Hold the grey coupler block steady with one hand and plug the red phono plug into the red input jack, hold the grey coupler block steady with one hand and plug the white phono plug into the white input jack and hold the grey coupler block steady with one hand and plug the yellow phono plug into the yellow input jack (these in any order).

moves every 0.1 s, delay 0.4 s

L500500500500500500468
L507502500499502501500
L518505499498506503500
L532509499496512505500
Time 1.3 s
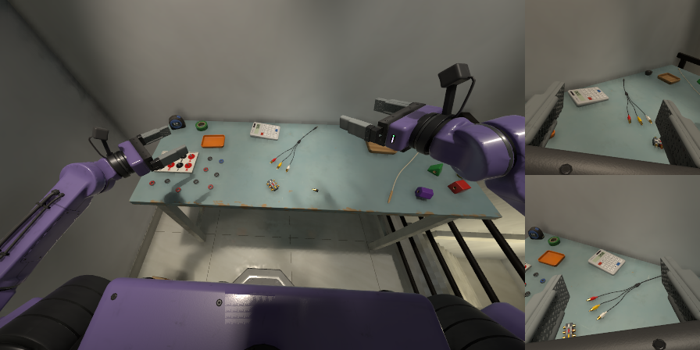C556 R553566337459534584588489547094e631573233 L435592342573508568568501427094e368597225

L545514498495516507500
L553518498494519509500
L557520497494520511500
L557523497494520512500
L556527498495519514500
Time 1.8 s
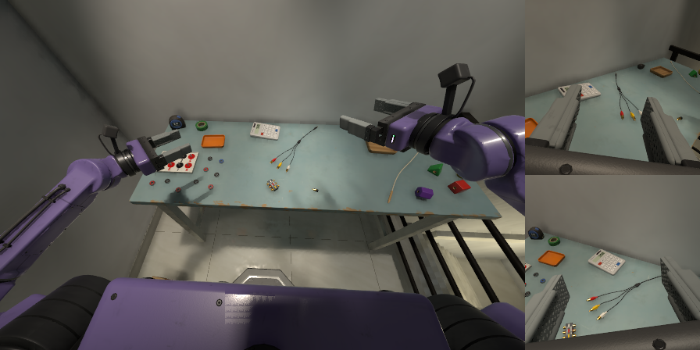C556 R553566337459534584588489547094e631574233 L443595342579513560560501420062e365592232

L557531499495517515500
L560534499495515515500
L561537499495512515500
L559539499495508515500
L556542499495503515500
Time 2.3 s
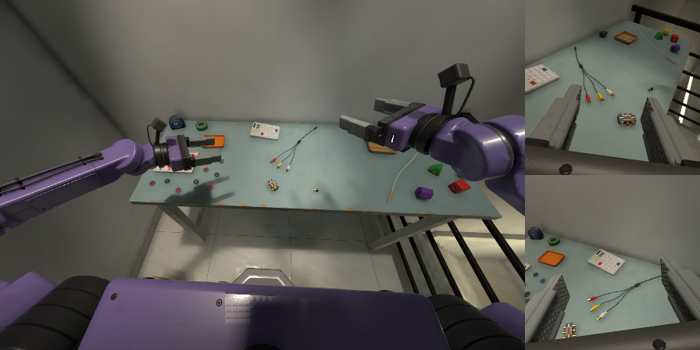C556 R553566337459534585588489547094e631573233 L466604341588531535536502407062e367563259

L552545500496498516500
L548548501495492516500
L545550502494487517500
L540552503494483516500
L536554503493480516500
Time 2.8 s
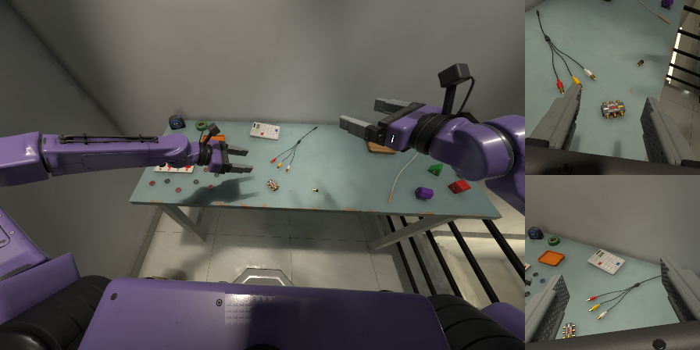C556 R553566337459534584588489547094e631573233 L490620341582552523526501403062e386549286

L529551502493479514500e580492526
L523544502494481511500e573496518
L515531501496485508500e553499510
L508517500e531500504
L503507499499496502500
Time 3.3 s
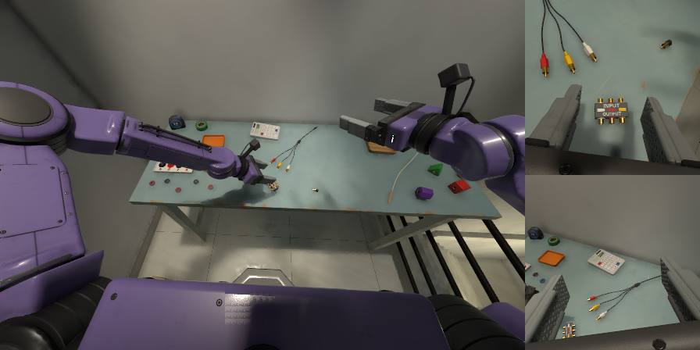C556 R553566337459534584588489547094e631573233 L506641342562571532546500411062e416544302

L500502500
hold
hold
L499505500500500500497
L498511501
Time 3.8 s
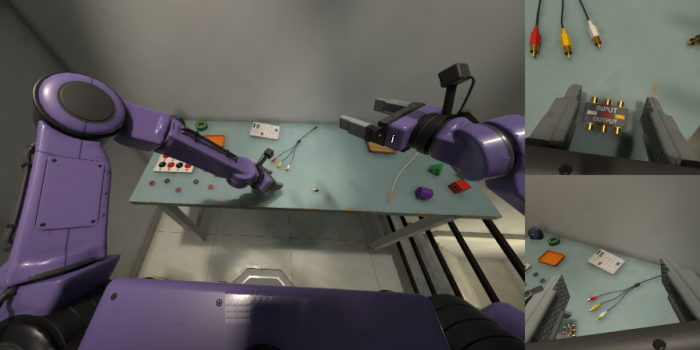C556 R553566337459534584588489547094e631573233 L510649343553576537557500418062e429543304

L498517501
L498521501499500500500
L498518500
L499513500
L499507500
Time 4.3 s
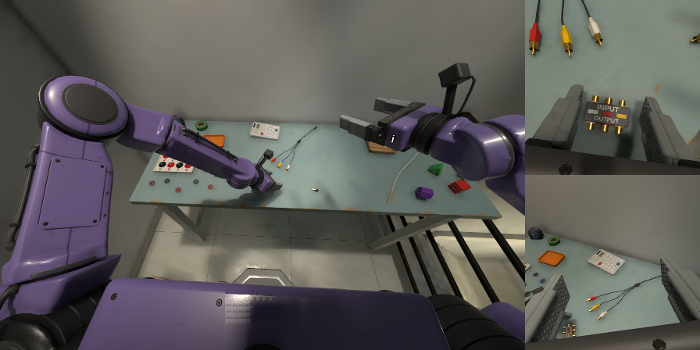C556 R553566337459534584588489547094e631573233 L509652343553576537557500418059e429546305

L500504500
hold
L500500500500500500460
L500500500500500500460
L500500500500500500460
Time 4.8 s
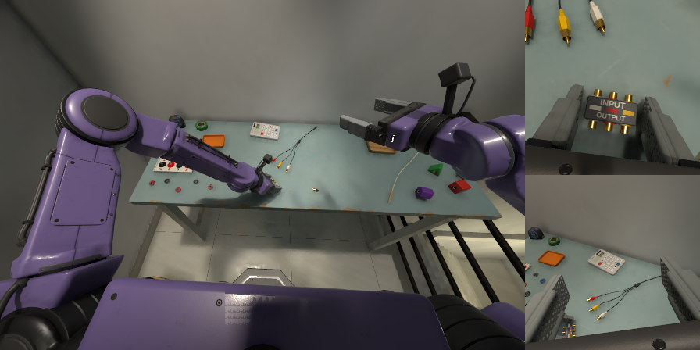C556 R553566337459534584588489547094e631573233 L509657343553577536557500418059e428551307

L500500500500500500490
L500500500500500500490
L500500500500500500490
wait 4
L499493502
L498486504
L495475511500501499500
L492468519499502499500
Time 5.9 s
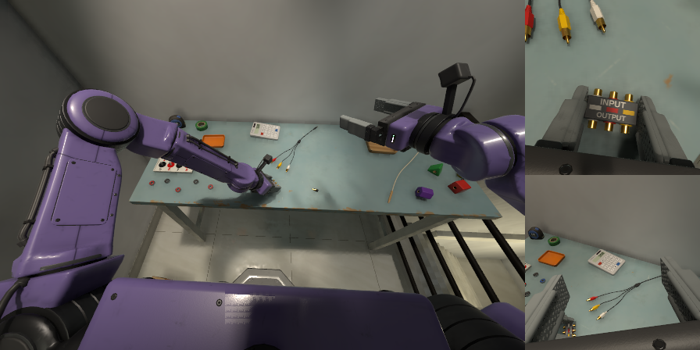C556 R553566337459534584588489547094e631573233 L509657343553577536557500418049e428551307

L487468530496502498500
L483474540494503496500
L480484549491504494500
L478493553487504492500
L477501554484504490500e498532513
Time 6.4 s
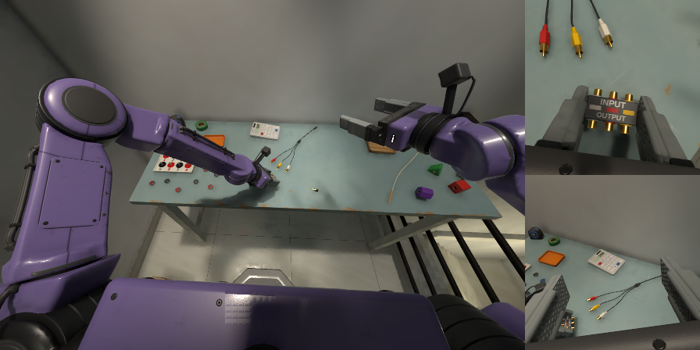C556 R553566337459534584588489547094e631573233 L507648349554577535556498417049e427543304

L478507550483504489500e499545517
L480515542484504490500e501554517
L484520532486503491500
L489520521490502494500
L494516512494501496500
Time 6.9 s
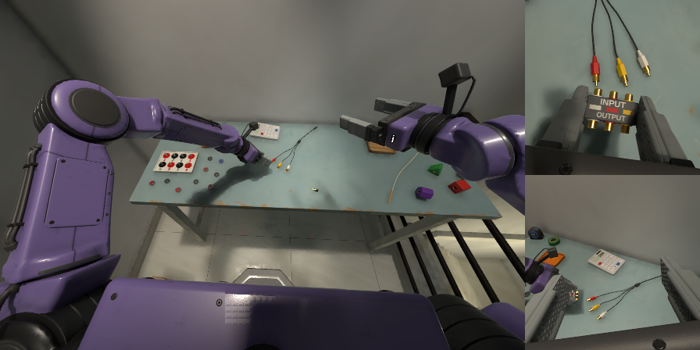C556 R553566337459534584588489547094e631573233 L498645369564575518550477417049e427550307

L498509505498500498500
hold
hold
hold
hold
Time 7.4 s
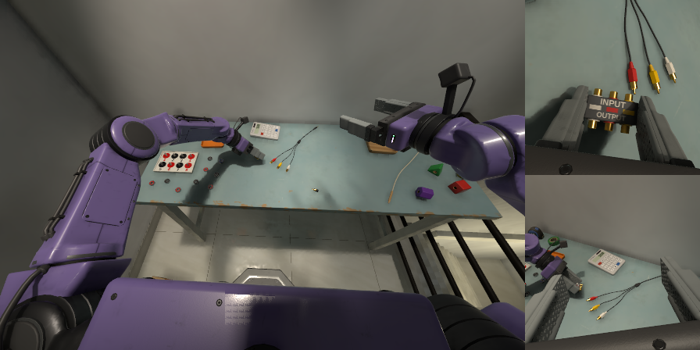C556 R553566337459534584588489547094e631573233 L494652378571570505545461420049e429567310

hold
R500503502498500501500
R499509507494500502500
R497518512489501503500
R496527518484501503500
R495537522478502504500
R494545526474503505500
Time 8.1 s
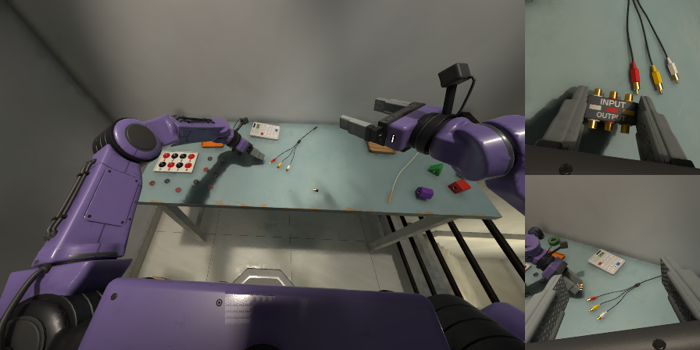C556 R553567337459535584588490547094e631573234 L494653378571570506545461420049e429567311

R492554527469505505500
R491561527466507504500
R491568526464510502500e479471555
R490572523462512500500e472471559
R490573520462514499500e465474561
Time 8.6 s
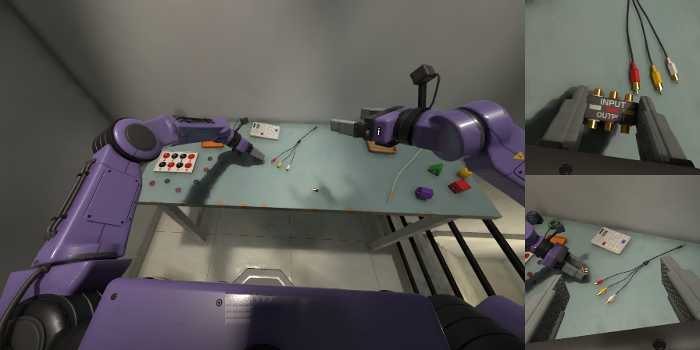C556 R552580346458554573589508545094e629565246 L494653378571570506545461420049e429567311

R490572517463516497500e458477561
R490568515465518495500e451481560
R490563513468519492500e445485558
R488557511471519491500e441491554
R485549511475519490500e437495549
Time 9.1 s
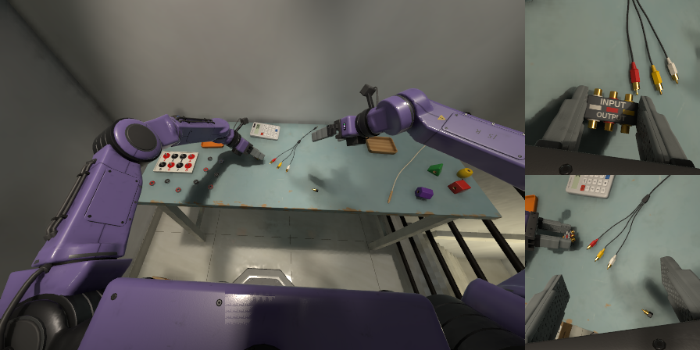C556 R548608356465584542593529521094e618555270 L494653378571570506545461420049e429567310

R482541511479518490500e436499542
R479533511484517490500e437502535
R476527510488516491500e440505529
R474520510491514492500e444506522
R473515509493511493500e449508517
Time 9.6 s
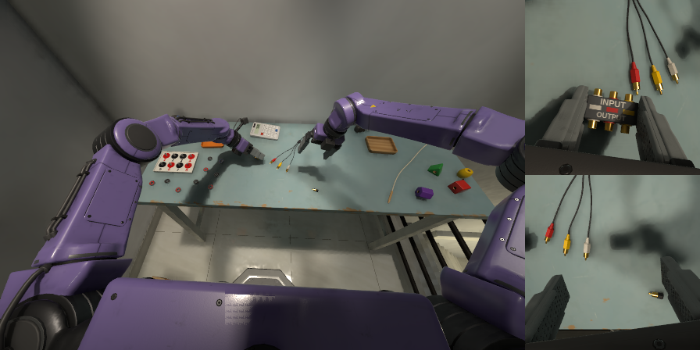C556 R543633361481598508597520484094e594551292 L494653378571570506545461420049e429567310

R474511508495509495500e455507512
R476508506497507496500e464507508
R480505504499505497500e472504505
R485503502499504498500
hold
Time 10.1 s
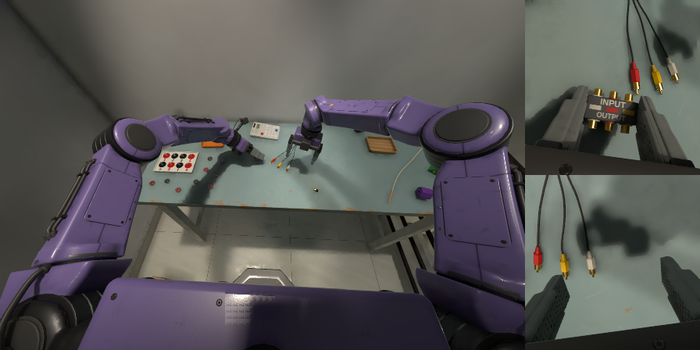C556 R533643365493600494593504463094e571553302 L494653378571570506545461420049e429567310

hold
hold
hold
R500503500501500500460
R500508500501500500460
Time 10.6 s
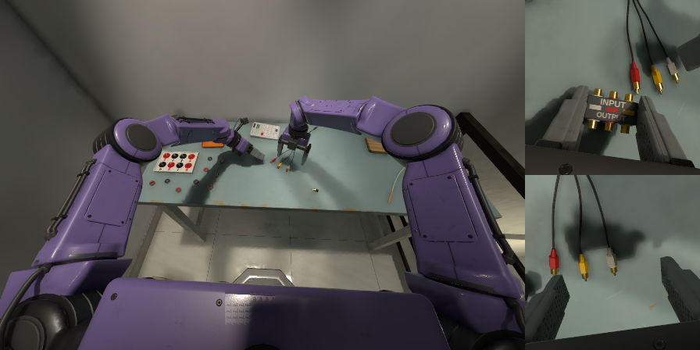C556 R526645366496600492590500457094e564555303 L494653378571570506545461420049e429567310

R500516500501500500460
R500521501500500500472
R500521501
R500517501
R500510500
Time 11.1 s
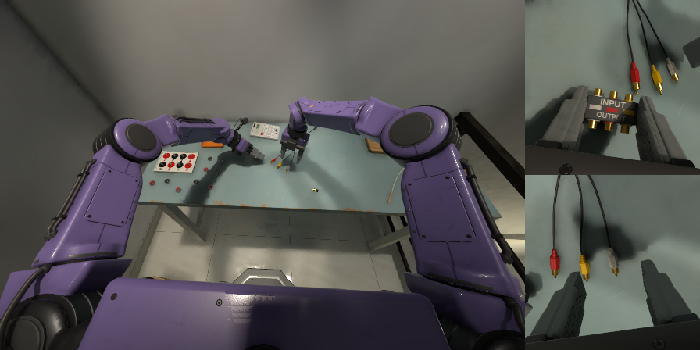C556 R526646366496600492590500457039e563556303 L494653378571570506545461420049e429567311

hold
hold
R500501499
hold
hold
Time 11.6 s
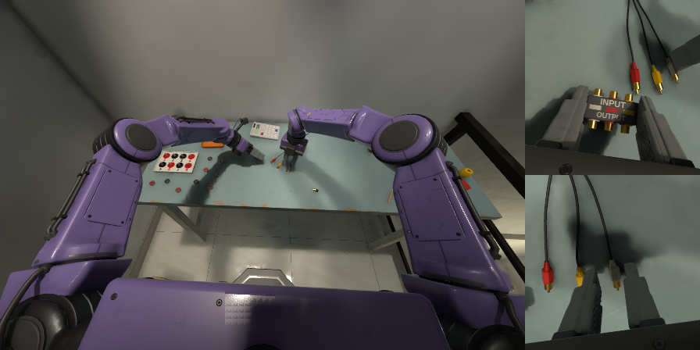C556 R526653367496600492590500457026e563561304 L494653378571570506545461420049e429567310

R500503500500499500497
R500507500500499500497
R500512500
R500515499
R500514499
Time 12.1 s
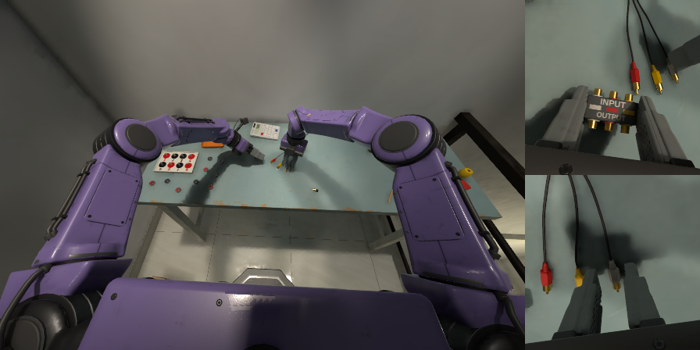C556 R526654366496600492590500457023e563561304 L494653378571570506545461420049e429567310

R500511499
hold
R500503500
hold
R500500500500500500477
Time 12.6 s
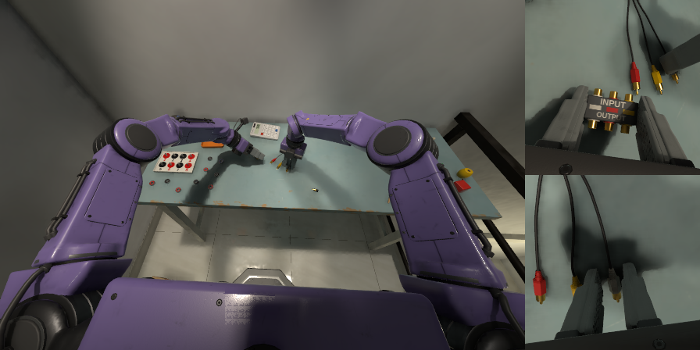C556 R526659366496600492591500457023e562564305 L494653378571570506545461420049e429567310

hold
hold
hold
hold
hold
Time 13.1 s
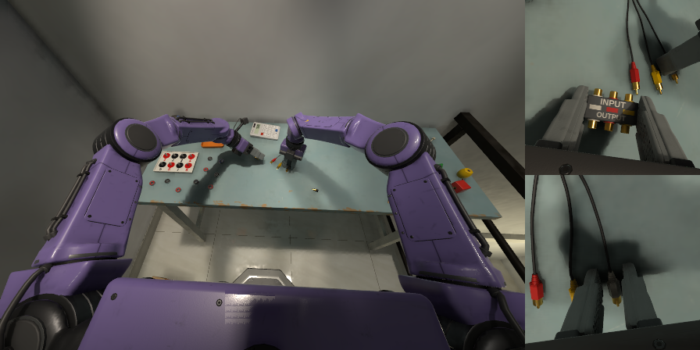C556 R526660366496600492590500457011e562565305 L494653378571570506545461420049e429567311

R498495502501502501500
R496489505502504502500
R489483512505510505500
R482480519507516508500
R475483526510521511500
R472488531512524512500
R470494533513526513500
R469498533513527513500e490506502
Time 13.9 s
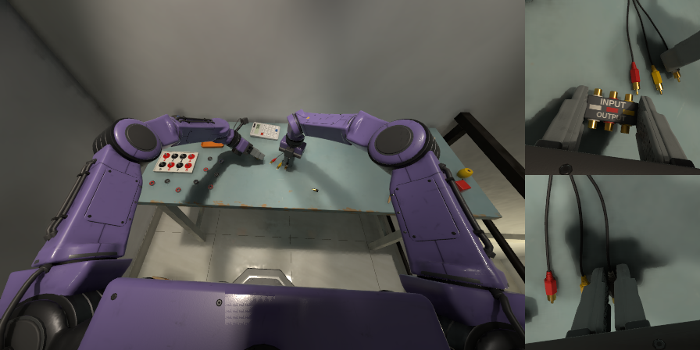C556 R523655369492600497586506449011e563563305 L494653378571570506545461420049e429567310

R470502532512525513500e488509501
R473504530511523512500
R478507522508517509500
R482509514506511506500
R487508507
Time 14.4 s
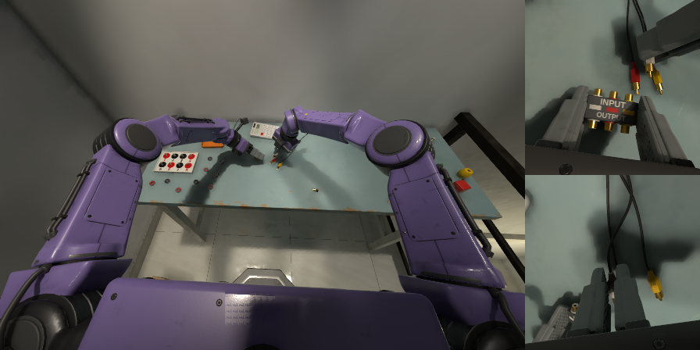C556 R511653382478596519561529426011e560565305 L494653378571570506545461420049e429567310

R491505502
R495502500
hold
hold
hold
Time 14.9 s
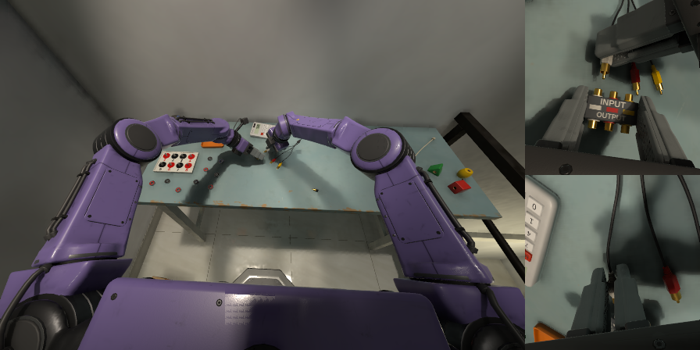C556 R504656388473592530545539420011e556569305 L494653378571570506545461420049e429567310

hold
R500500499
R499500498
R498500498
R496499497
R493500496
R492500495
R493500496
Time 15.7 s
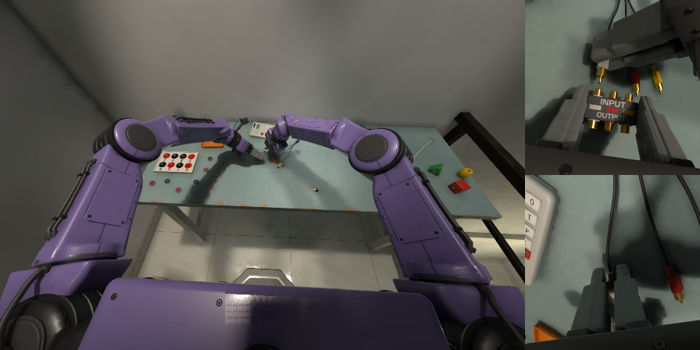C556 R503656388473592530545540420011e555569305 L494653378571570506545461420049e429567310

hold
hold
hold
hold
R497500497 L501499501500500499500
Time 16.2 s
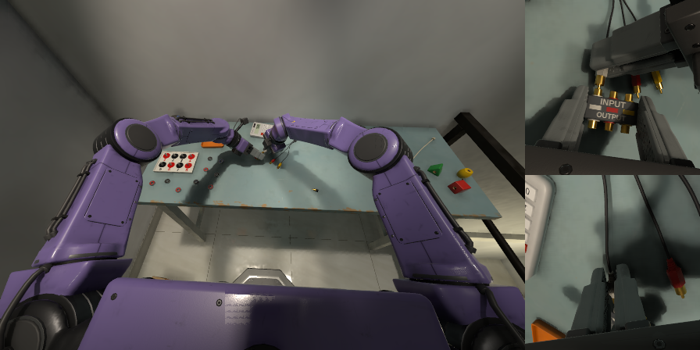C556 R501656387474592530545540420011e554568305 L494653378571570506545461420049e429567310

R494501495 L503499501
R491501494499500501500 L505498502501500498500
R489502493 L506498502
R488502492498499502500 L507498503
R487502491498498502500 L508497503
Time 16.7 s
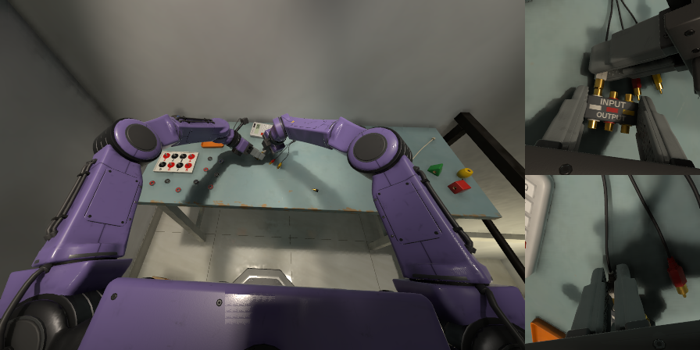C556 R501656386474592530545540420011e554568305 L494653378571570505545461420049e429567311

L508497503502500497500
hold
hold
hold
hold
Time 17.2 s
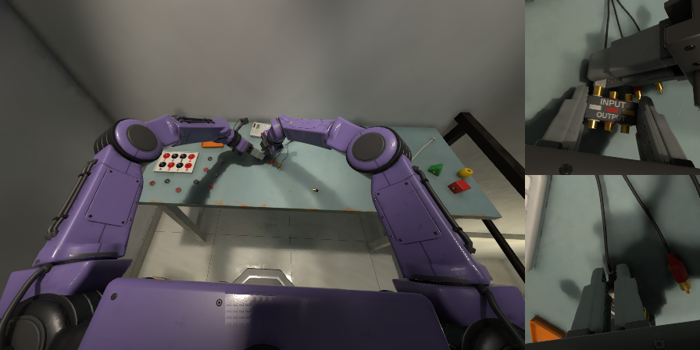C556 R499656386474592530545539420011e553567305 L494653378571570505545461420049e429567311

R494501495499499502500 L506498502501500498500
R497501497499499501500 L503499501501500499500
R499500499500500500500 L501499500500500500500
R501500500 L499500500
R502500501
L499500500
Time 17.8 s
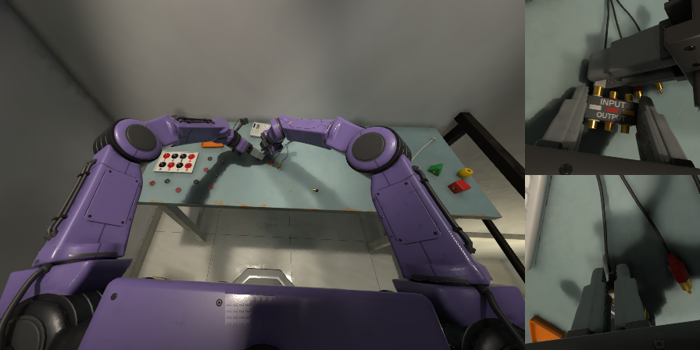C556 R499656385474592531545540420011e553567305 L494653378571570506545461420049e429567310

L499500500500500501500
hold
hold
hold
R501499500 L499500500
R500499500501500499513
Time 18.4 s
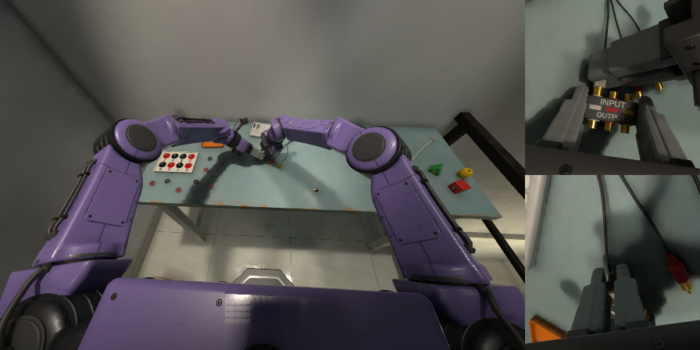C556 R499656385474592530545539420011e553568305 L494653378571570505545461420049e429567310

L500500500
hold
R500500500500500500500
R501499500 L500499500
R501497498
R503493496499499499500
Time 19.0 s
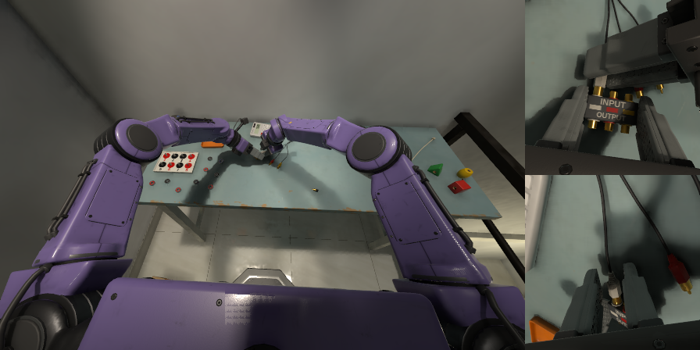C556 R499656386474592531545540420024e553567305 L494653378571571505545461420049e429567311

R505490494497496497500
R508489491494493495500
R510492488491489493500
R512496487488485491500
R513499486487483489500
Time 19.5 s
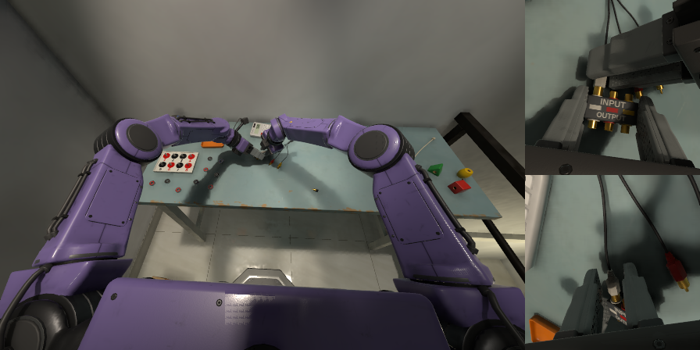C556 R500654385475592530546538420024e554565305 L494653378571571505545461420049e429567311

R514502485486482488500
R514503486486482488500
R513504486487483489500
R511503489489486491500 L500500500
R508502491492490494500
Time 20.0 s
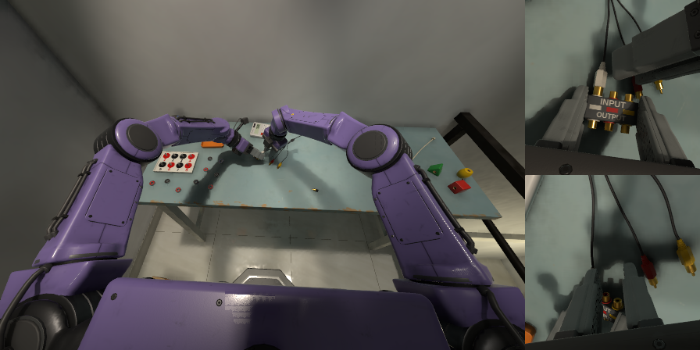C556 R505652380483598511565520427024e552567305 L494653378571571505545461420049e429567310

R505501495495494496500
hold
hold
hold
hold
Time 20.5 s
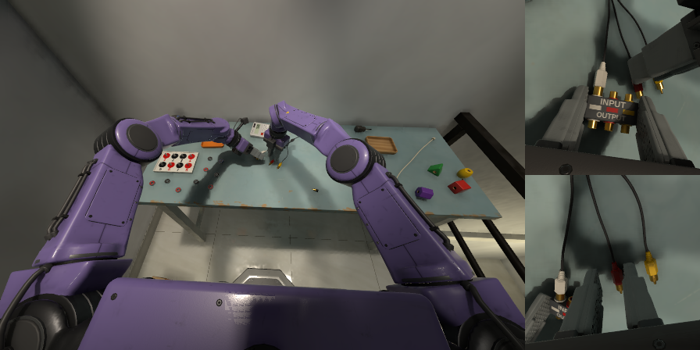C556 R509653376494600495579502439024e544575304 L494653378571571505545461420049e429567310

R500503499
R499508499
R499513498499501500500
R499515499
R499514499
R499510500
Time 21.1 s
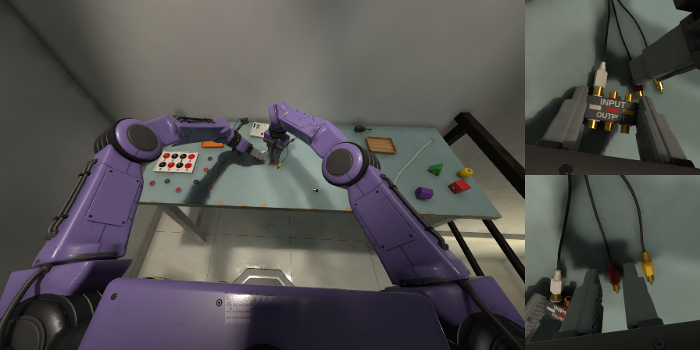C556 R509654375495600494580500440024e543577304 L494653378571571505545461420049e429567311

R499506500
hold
hold
R500500500500500500476
hold
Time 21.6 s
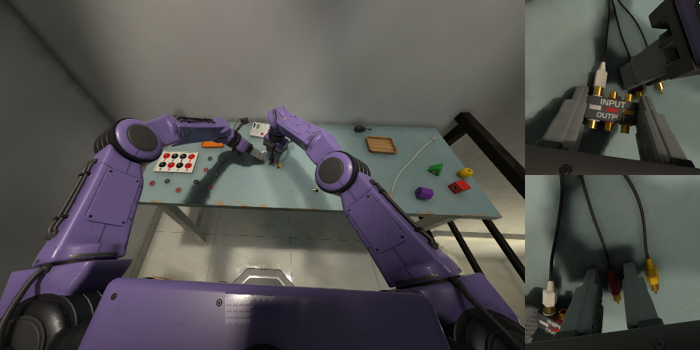C556 R509659375495600493579500439024e540583303 L494653378571571505545461420049e429567310

hold
hold
hold
hold
R500495501501501501500
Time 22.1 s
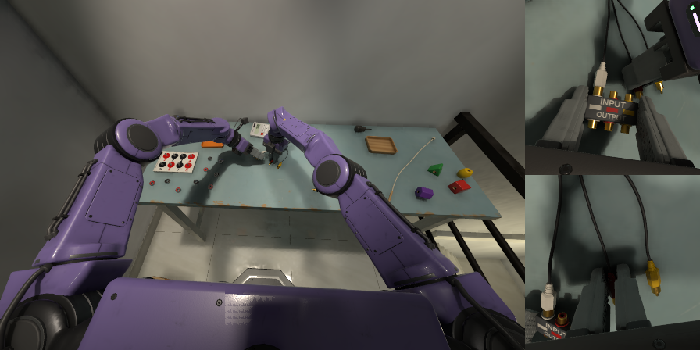C556 R509660375495600493579500439011e540584302 L494653378571571505545461420049e429567311

R500490502502502502500
R500483505505506504500
R500480508508510507500
R500482512511514509500
R499486514513516512500e533465502
R498491515514517513500e530472500
R498495515514518513500e527479499
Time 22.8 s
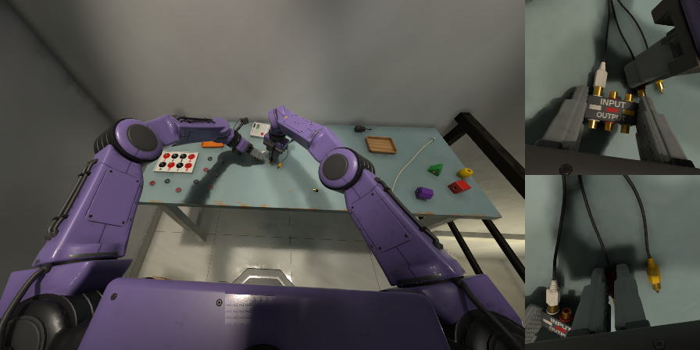C556 R509656376493600497577503436011e546575304 L494653378571571505545461420049e429567310

R498498515513517512500
R497502513511515511500
R496504510508510508500
R494507506505506505500
R494506503503503502500
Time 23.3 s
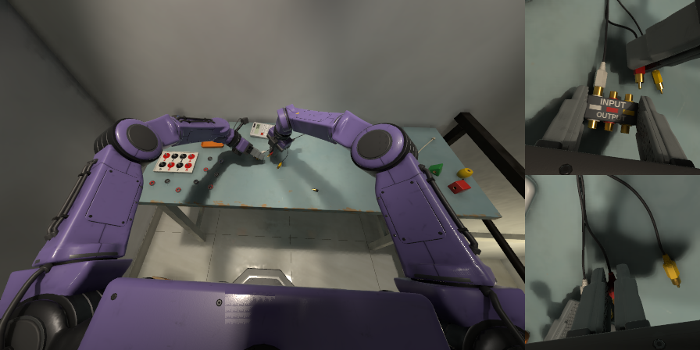C556 R508652382479596518558527423011e558564305 L494653378571571505545461420049e429567311

R494504500
hold
hold
hold
hold
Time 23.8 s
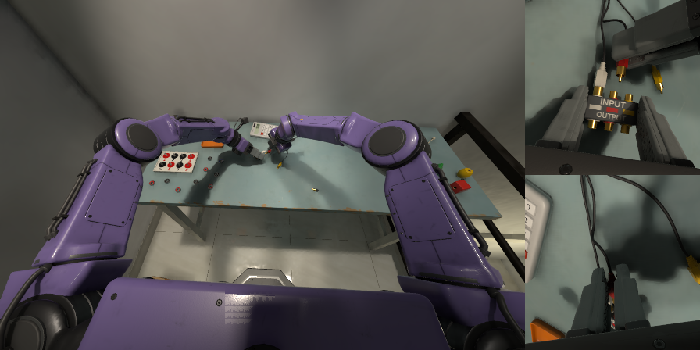C556 R506654385473592530546539420011e559564305 L494653378571571505545461420049e429567310

R499500500
R498500500
R496500499
R495500498
R493500497
R492500496
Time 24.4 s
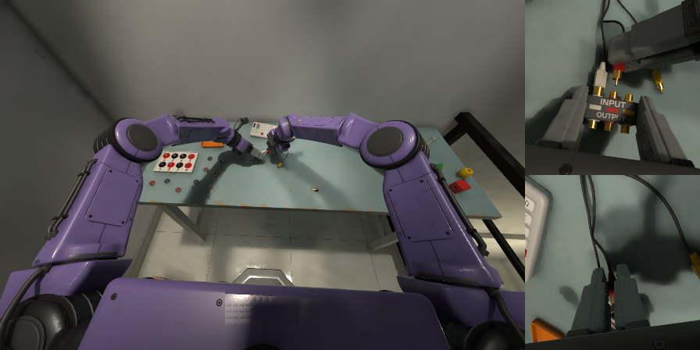C556 R505654385473592530546540420011e559564305 L494653378571571505545461420049e429567310

R494499496
hold
hold
hold
R496500498499500501500 L502499501500500499500
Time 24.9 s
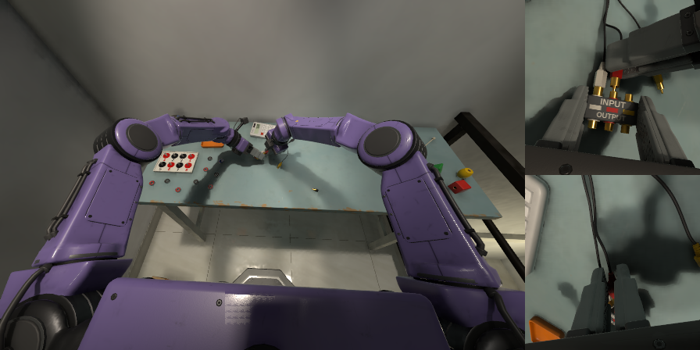C556 R503654384473592530546539420011e557564305 L494653378571571505545461420049e429567310

R493501496 L503499501
R491501494499500502500 L505499502501499498500
R489501493499499502500 L506498502
R488501492 L508498502
R487501491498498502500 L508498503501499498500
hold
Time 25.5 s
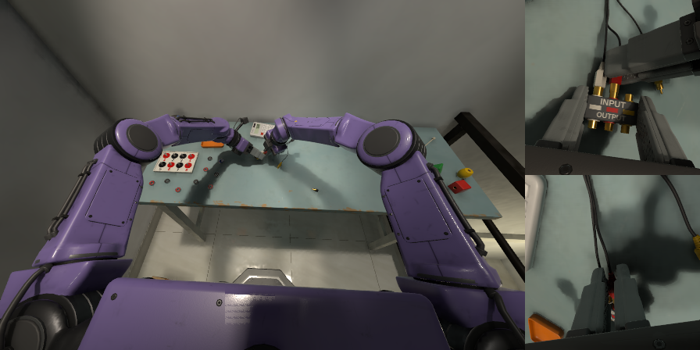C556 R502654383473592530545539420011e557563305 L494653378571570505545461420049e429567310

R489502493
L508498503
hold
hold
R494500495499499502500 L506498502501499498500
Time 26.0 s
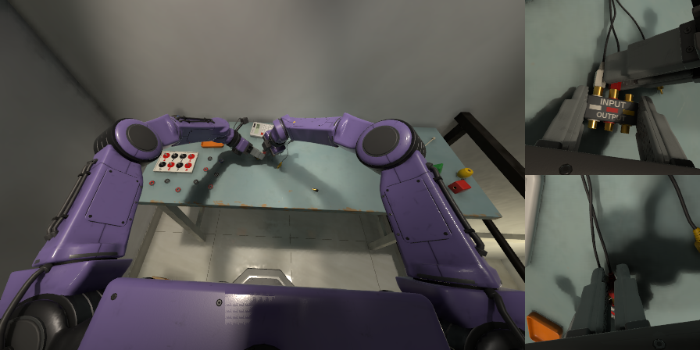C556 R501654383473592530545539420011e556563305 L494653378571570505545461420049e429567310

R497500497500500501500 L503499500501500499500
R499499499 L501499500500500500500
R501499501500500500500 L500500499
R502500501
R502500501 L500501499
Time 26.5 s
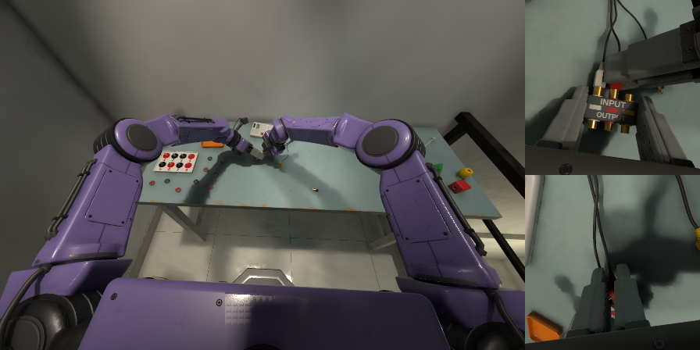C556 R501654383473591530545540420011e556563305 L494653378571570505545461420049e429567310

hold
hold
hold
R500499500500501500513 L500500499
hold
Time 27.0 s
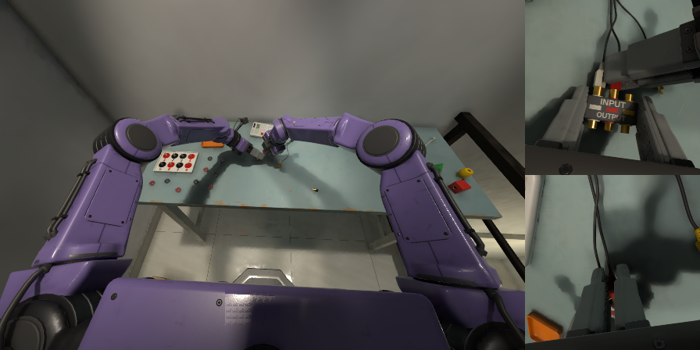C556 R501654383473592530545539420011e557563305 L494653378571570506545461420049e429567310

hold
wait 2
R502497498500499499500
R504493497500498499500
R508490493498495497500
R512490490495491495500
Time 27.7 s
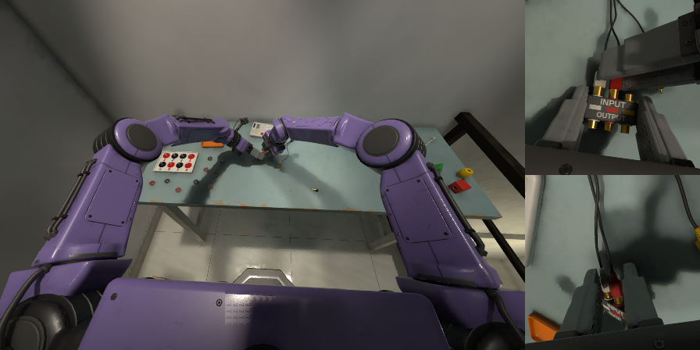C556 R501654383473592530545539420024e556563305 L494653378571571505545461420049e429567310

R517493486491486492500
R521498484489482490500
R523501483487480488500
R524504483487479487500
R523505483486479487500
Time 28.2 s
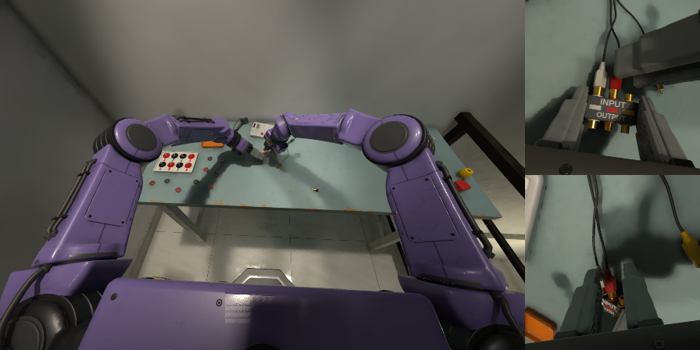C556 R504651380476594524554534422024e559560305 L494653378571571505545461420049e429567311

R522506484487480488500
R518505487489484490500
R514504490492488493500
R509502494
R504501497498496498500
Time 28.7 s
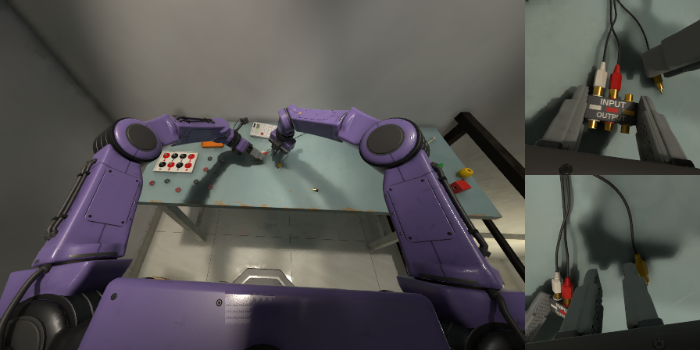C556 R514652373489599501578509438024e557564305 L494653378571571505545461420049e429567310

hold
R500500499
hold
hold
R500503499
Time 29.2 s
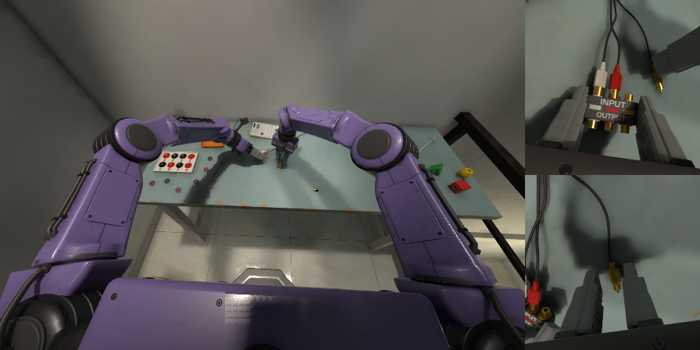C556 R517653371495600493585500447024e555566305 L494653378571571505545461420049e429567310

R500508499
R499513498499501500500
R499515499
R499514499
R500511499
hold
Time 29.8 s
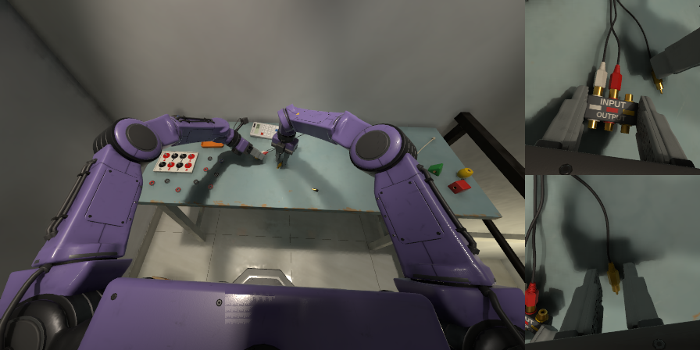C556 R517655370496600493584500447024e554567305 L494653378571571505545461420049e429567311

hold
hold
R500500500500500500476
hold
hold
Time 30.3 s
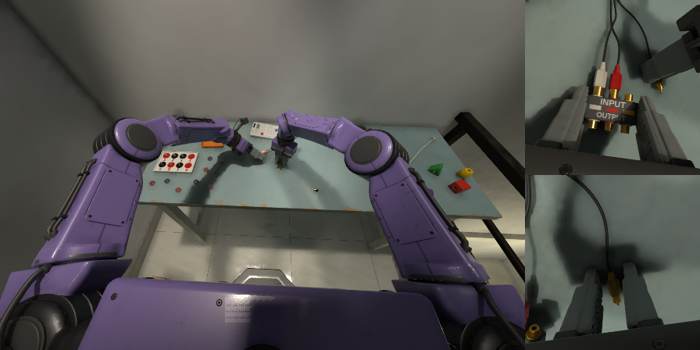C556 R517659370496600492584500446024e554570305 L494653378571571505545461420049e429567310

hold
hold
R500500500
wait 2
R499495501501501501500
R498488502502503502500
R496481506505507504500
R494477510508512507500e515476498
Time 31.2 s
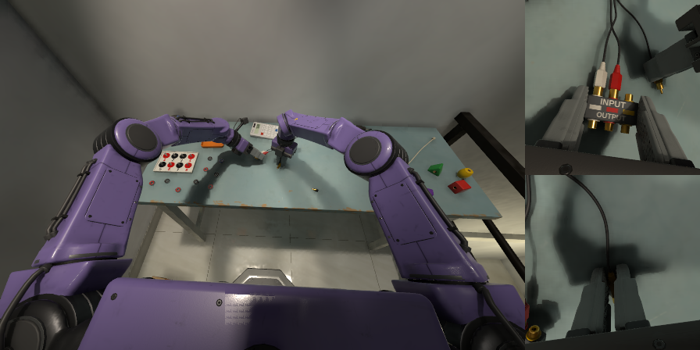C556 R517659370496600492584500446011e553570305 L494653378571571505545461420049e429567310

R491479514510516510500e517477497
R489483516512519512500
R488490517513521513500
R488494518513521513500
R488498518513520512500
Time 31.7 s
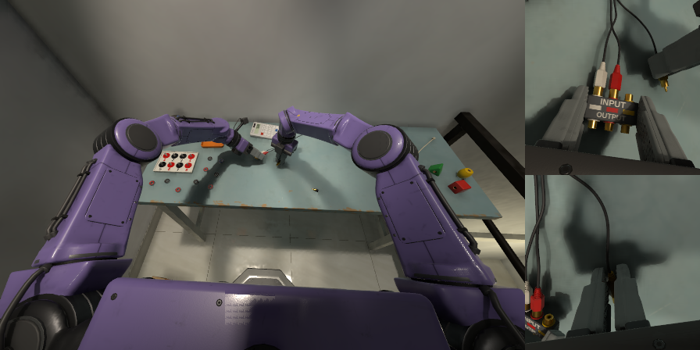C556 R516654372490600499579507439011e558563305 L494653378571571505545461420049e429567310

R489501516511518511500
R490504512509513508500
R490506508506508505500
R491506503503504503500
R493504500
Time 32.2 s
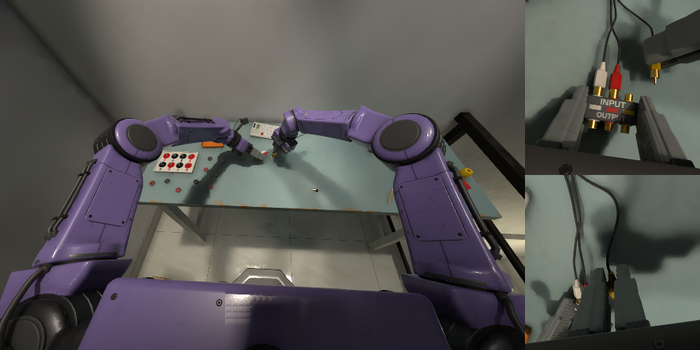C556 R511651379477595521556531423011e563560304 L494653378571571505545461420049e429567311

hold
hold
hold
hold
R499500500500500499500
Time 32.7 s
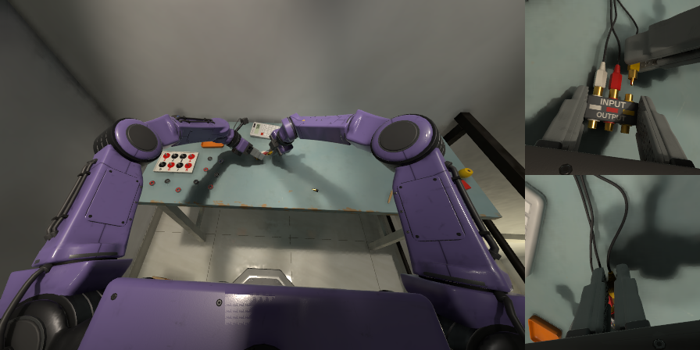C556 R507653382473592530546539420011e562560304 L494653378571571505545461420049e429567310

hold
R497500499
R495499497
R493499496
R492499495
R494500496
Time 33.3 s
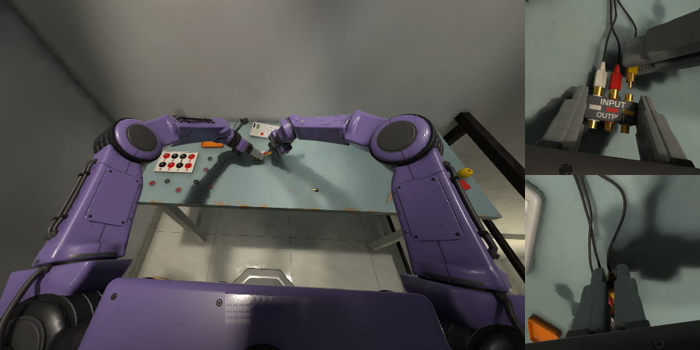C556 R507653382474592530546539420011e561560304 L494653378571571505545461420049e429567310

hold
hold
hold
R496500498 L502499501
R493501496499500501500 L503499502
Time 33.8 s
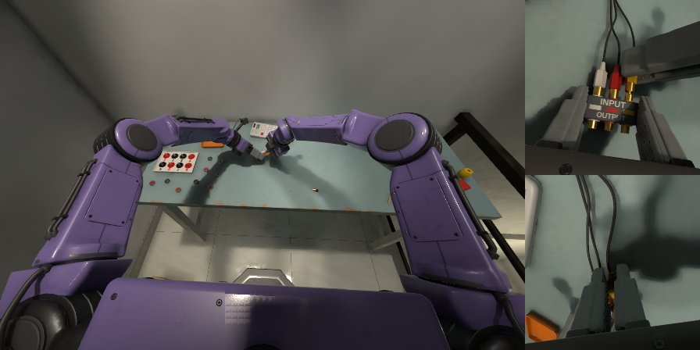C556 R504653380474592530546539420011e560559304 L494653378571571505545461420049e429567311

R491501494 L504498502501499499500
R489501493499499502500 L505498503501498498500
R488501492 L507498503
R487501492498498502500 L508497504
R488501492
hold
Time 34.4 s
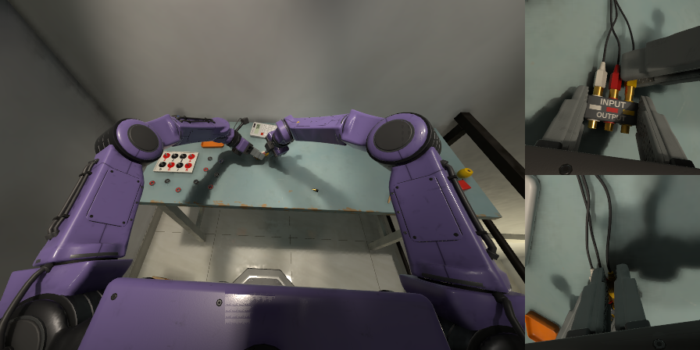C556 R504653380474592530545539420011e559559304 L494653378570571505545461420049e429567311

hold
hold
R494501495499499501500 L505499502501498499500
R497501497 L502499501500499499500
R499500499500500500500 L500500500500500500500
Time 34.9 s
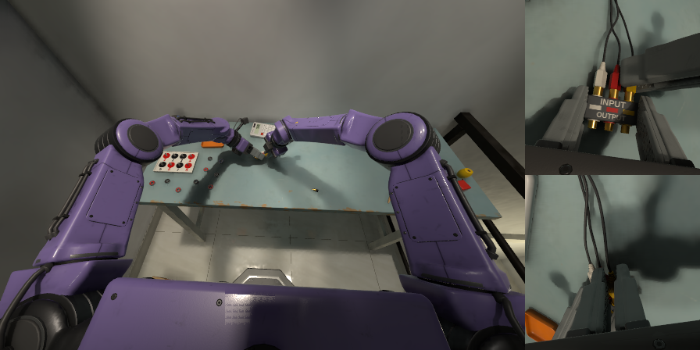C556 R502653379474592530545539420011e559559304 L494653378570571505545461420049e430567311

R501500501 L499500499
R502500501501500499500 L498500499
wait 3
L499500500
R501500501500500500513
hold
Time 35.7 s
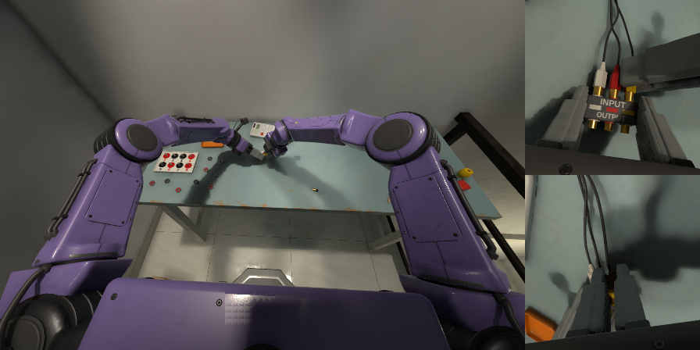C556 R502653379474592530546539420011e559559304 L494653378571571505545461420049e429567311

hold
hold
R500499499
R501495498
R504490497
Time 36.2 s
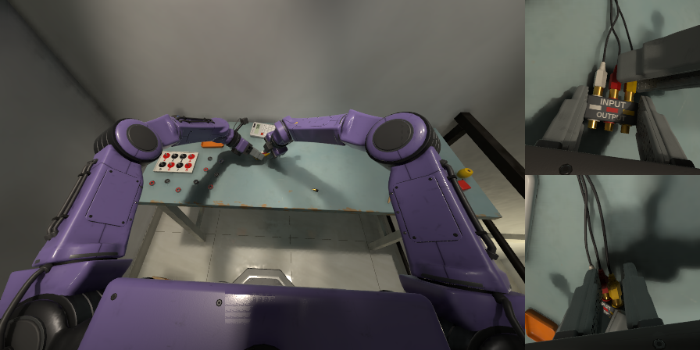C556 R503653379474592530546539420024e559559304 L493653378570571505545461420049e429567310

R513482495
R522474493 L501499499
R533468492e527468488 L502495497
R541465491e532467485 L505491493501500501500
R546464491e536469482 L509487483502499502500
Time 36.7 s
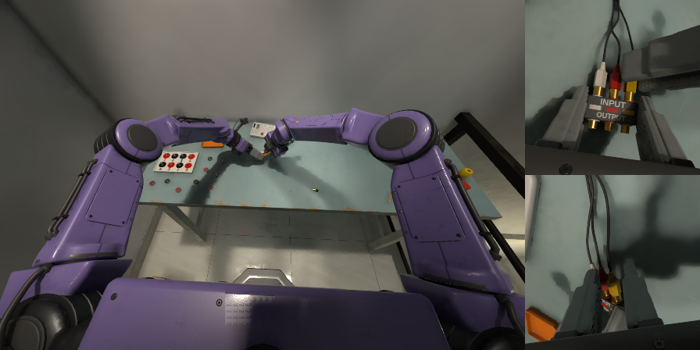C556 R504650378474592530546539420024e561556303 L494653378570571505545461420049e429567310

R549463491500500500536e539473480 L515486471503498502500
R548463491e539477478 L520489459506497504500
R546465491e537481478 L524493451509496506500
R538472493 L525499448513496509500
R528480495 L524503449515496511500
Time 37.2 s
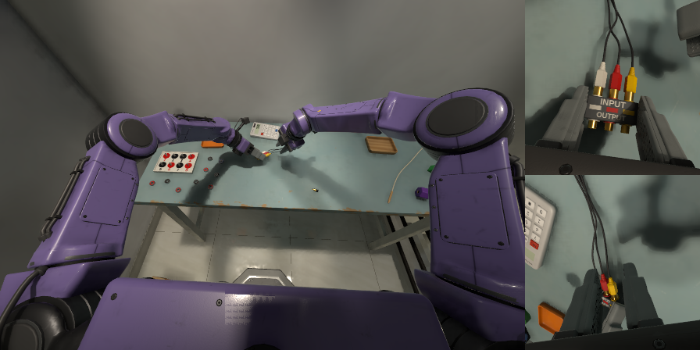C556 R520636375474591531546540420033e574544297 L496650374569572507546463420049e428560309

R516488497 L522511454517496511500
L518517460517497511500
R503498500 L513521470514498509500
L508521480510498506500
L504517490
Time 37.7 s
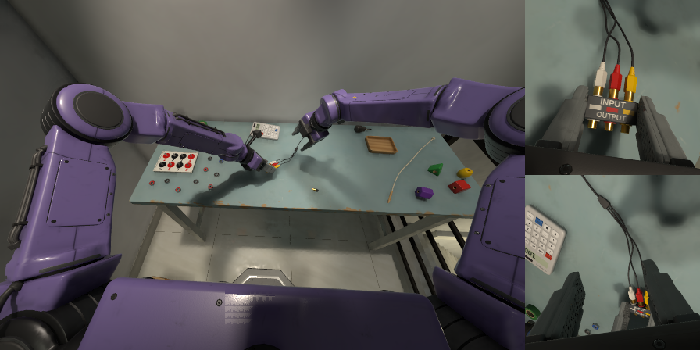C556 R534625373474591531545540420060e585538291 L506649355560576524554483418049e428546306

L502512495
hold
hold
hold
hold
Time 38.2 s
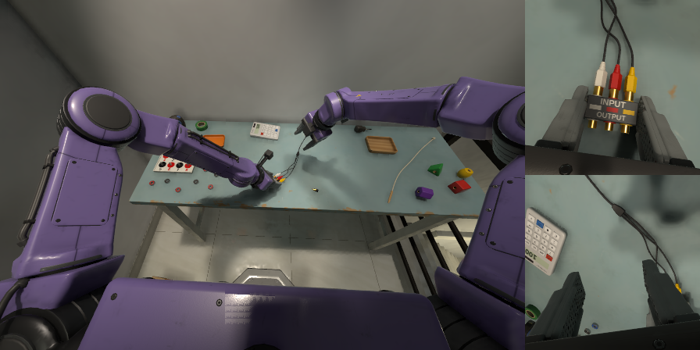C556 R535625373474592531545540420060e586538290 L510657346553577536557499418049e430551307

hold
L500500500501500501511
hold
hold
L500500500500500500500
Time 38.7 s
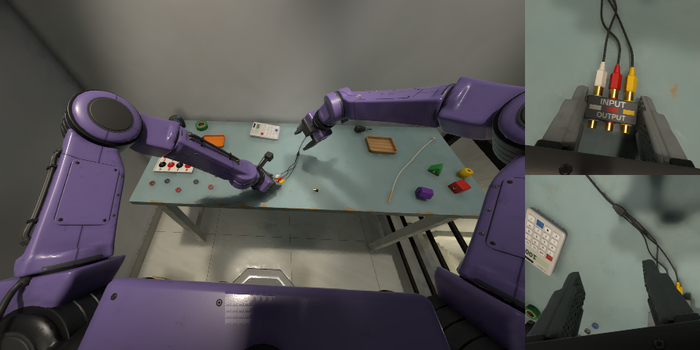C556 R535625373474592531545540420060e586538290 L510657346553577536557499418049e429551307

hold
L499497500
L499492499
L496480498
L494469496
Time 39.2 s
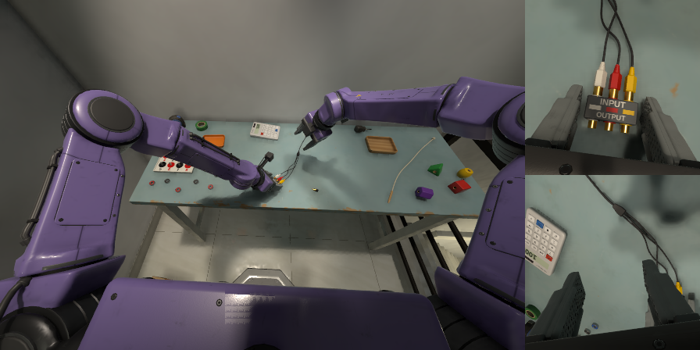C556 R535625373474592531545540420060e586538290 L510657346552577537557500418060e430551307

L490456493
L488447491
L486442490
L485442490
L487451491
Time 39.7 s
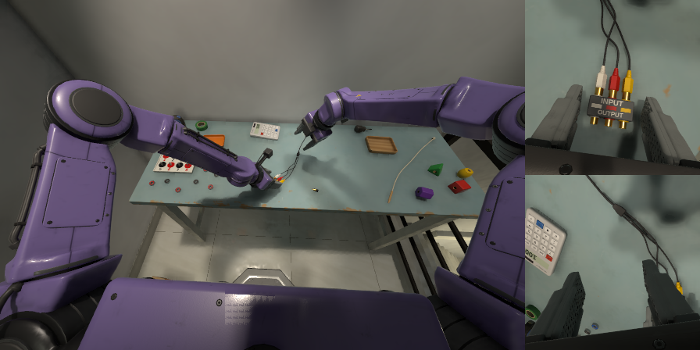C556 R535625373474592531545540420060e586538290 L508649345552577537557500418060e428543304

L491463493
L494478495
hold
L499496499
hold
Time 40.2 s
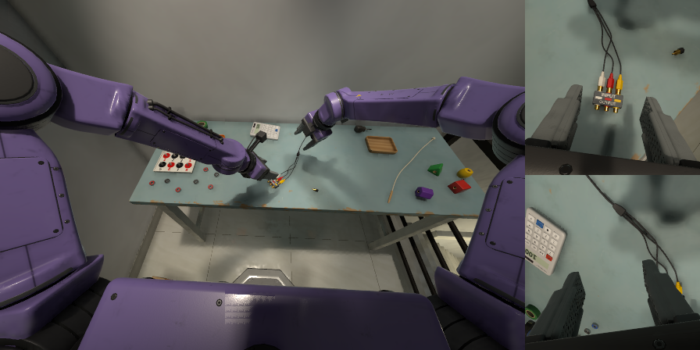C556 R535625373474592531545540420060e586538290 L503628341552577537557500418060e426523290

hold
hold
hold
hold
hold
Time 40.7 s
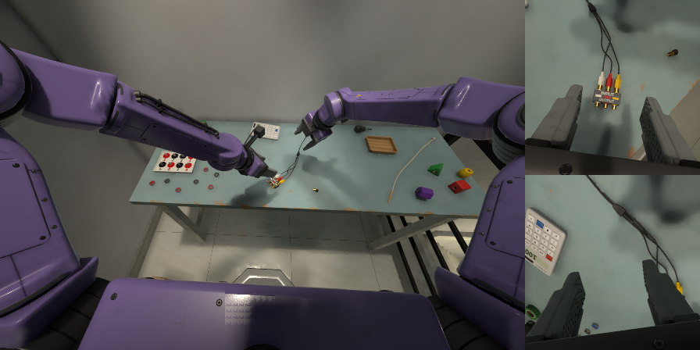C556 R535625373474592531545540420060e586538290 L502625340552577537557500418060e427521287

hold
hold
hold
hold
hold
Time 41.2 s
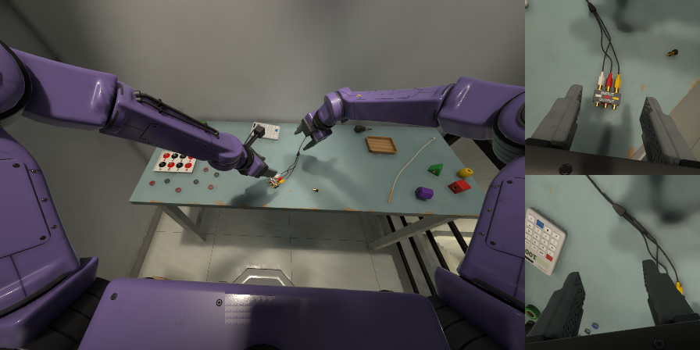C556 R535625373474592531545540420060e586538290 L502625341552577537557500418060e427521287

hold
hold
hold
hold
hold
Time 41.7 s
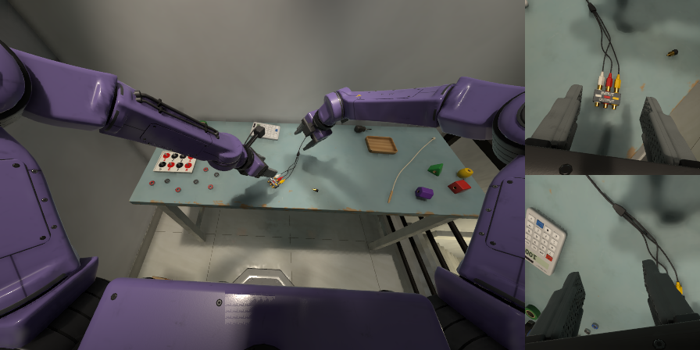C556 R535625373474592531545540420060e586538290 L502625341552577537557500418060e427521287

done
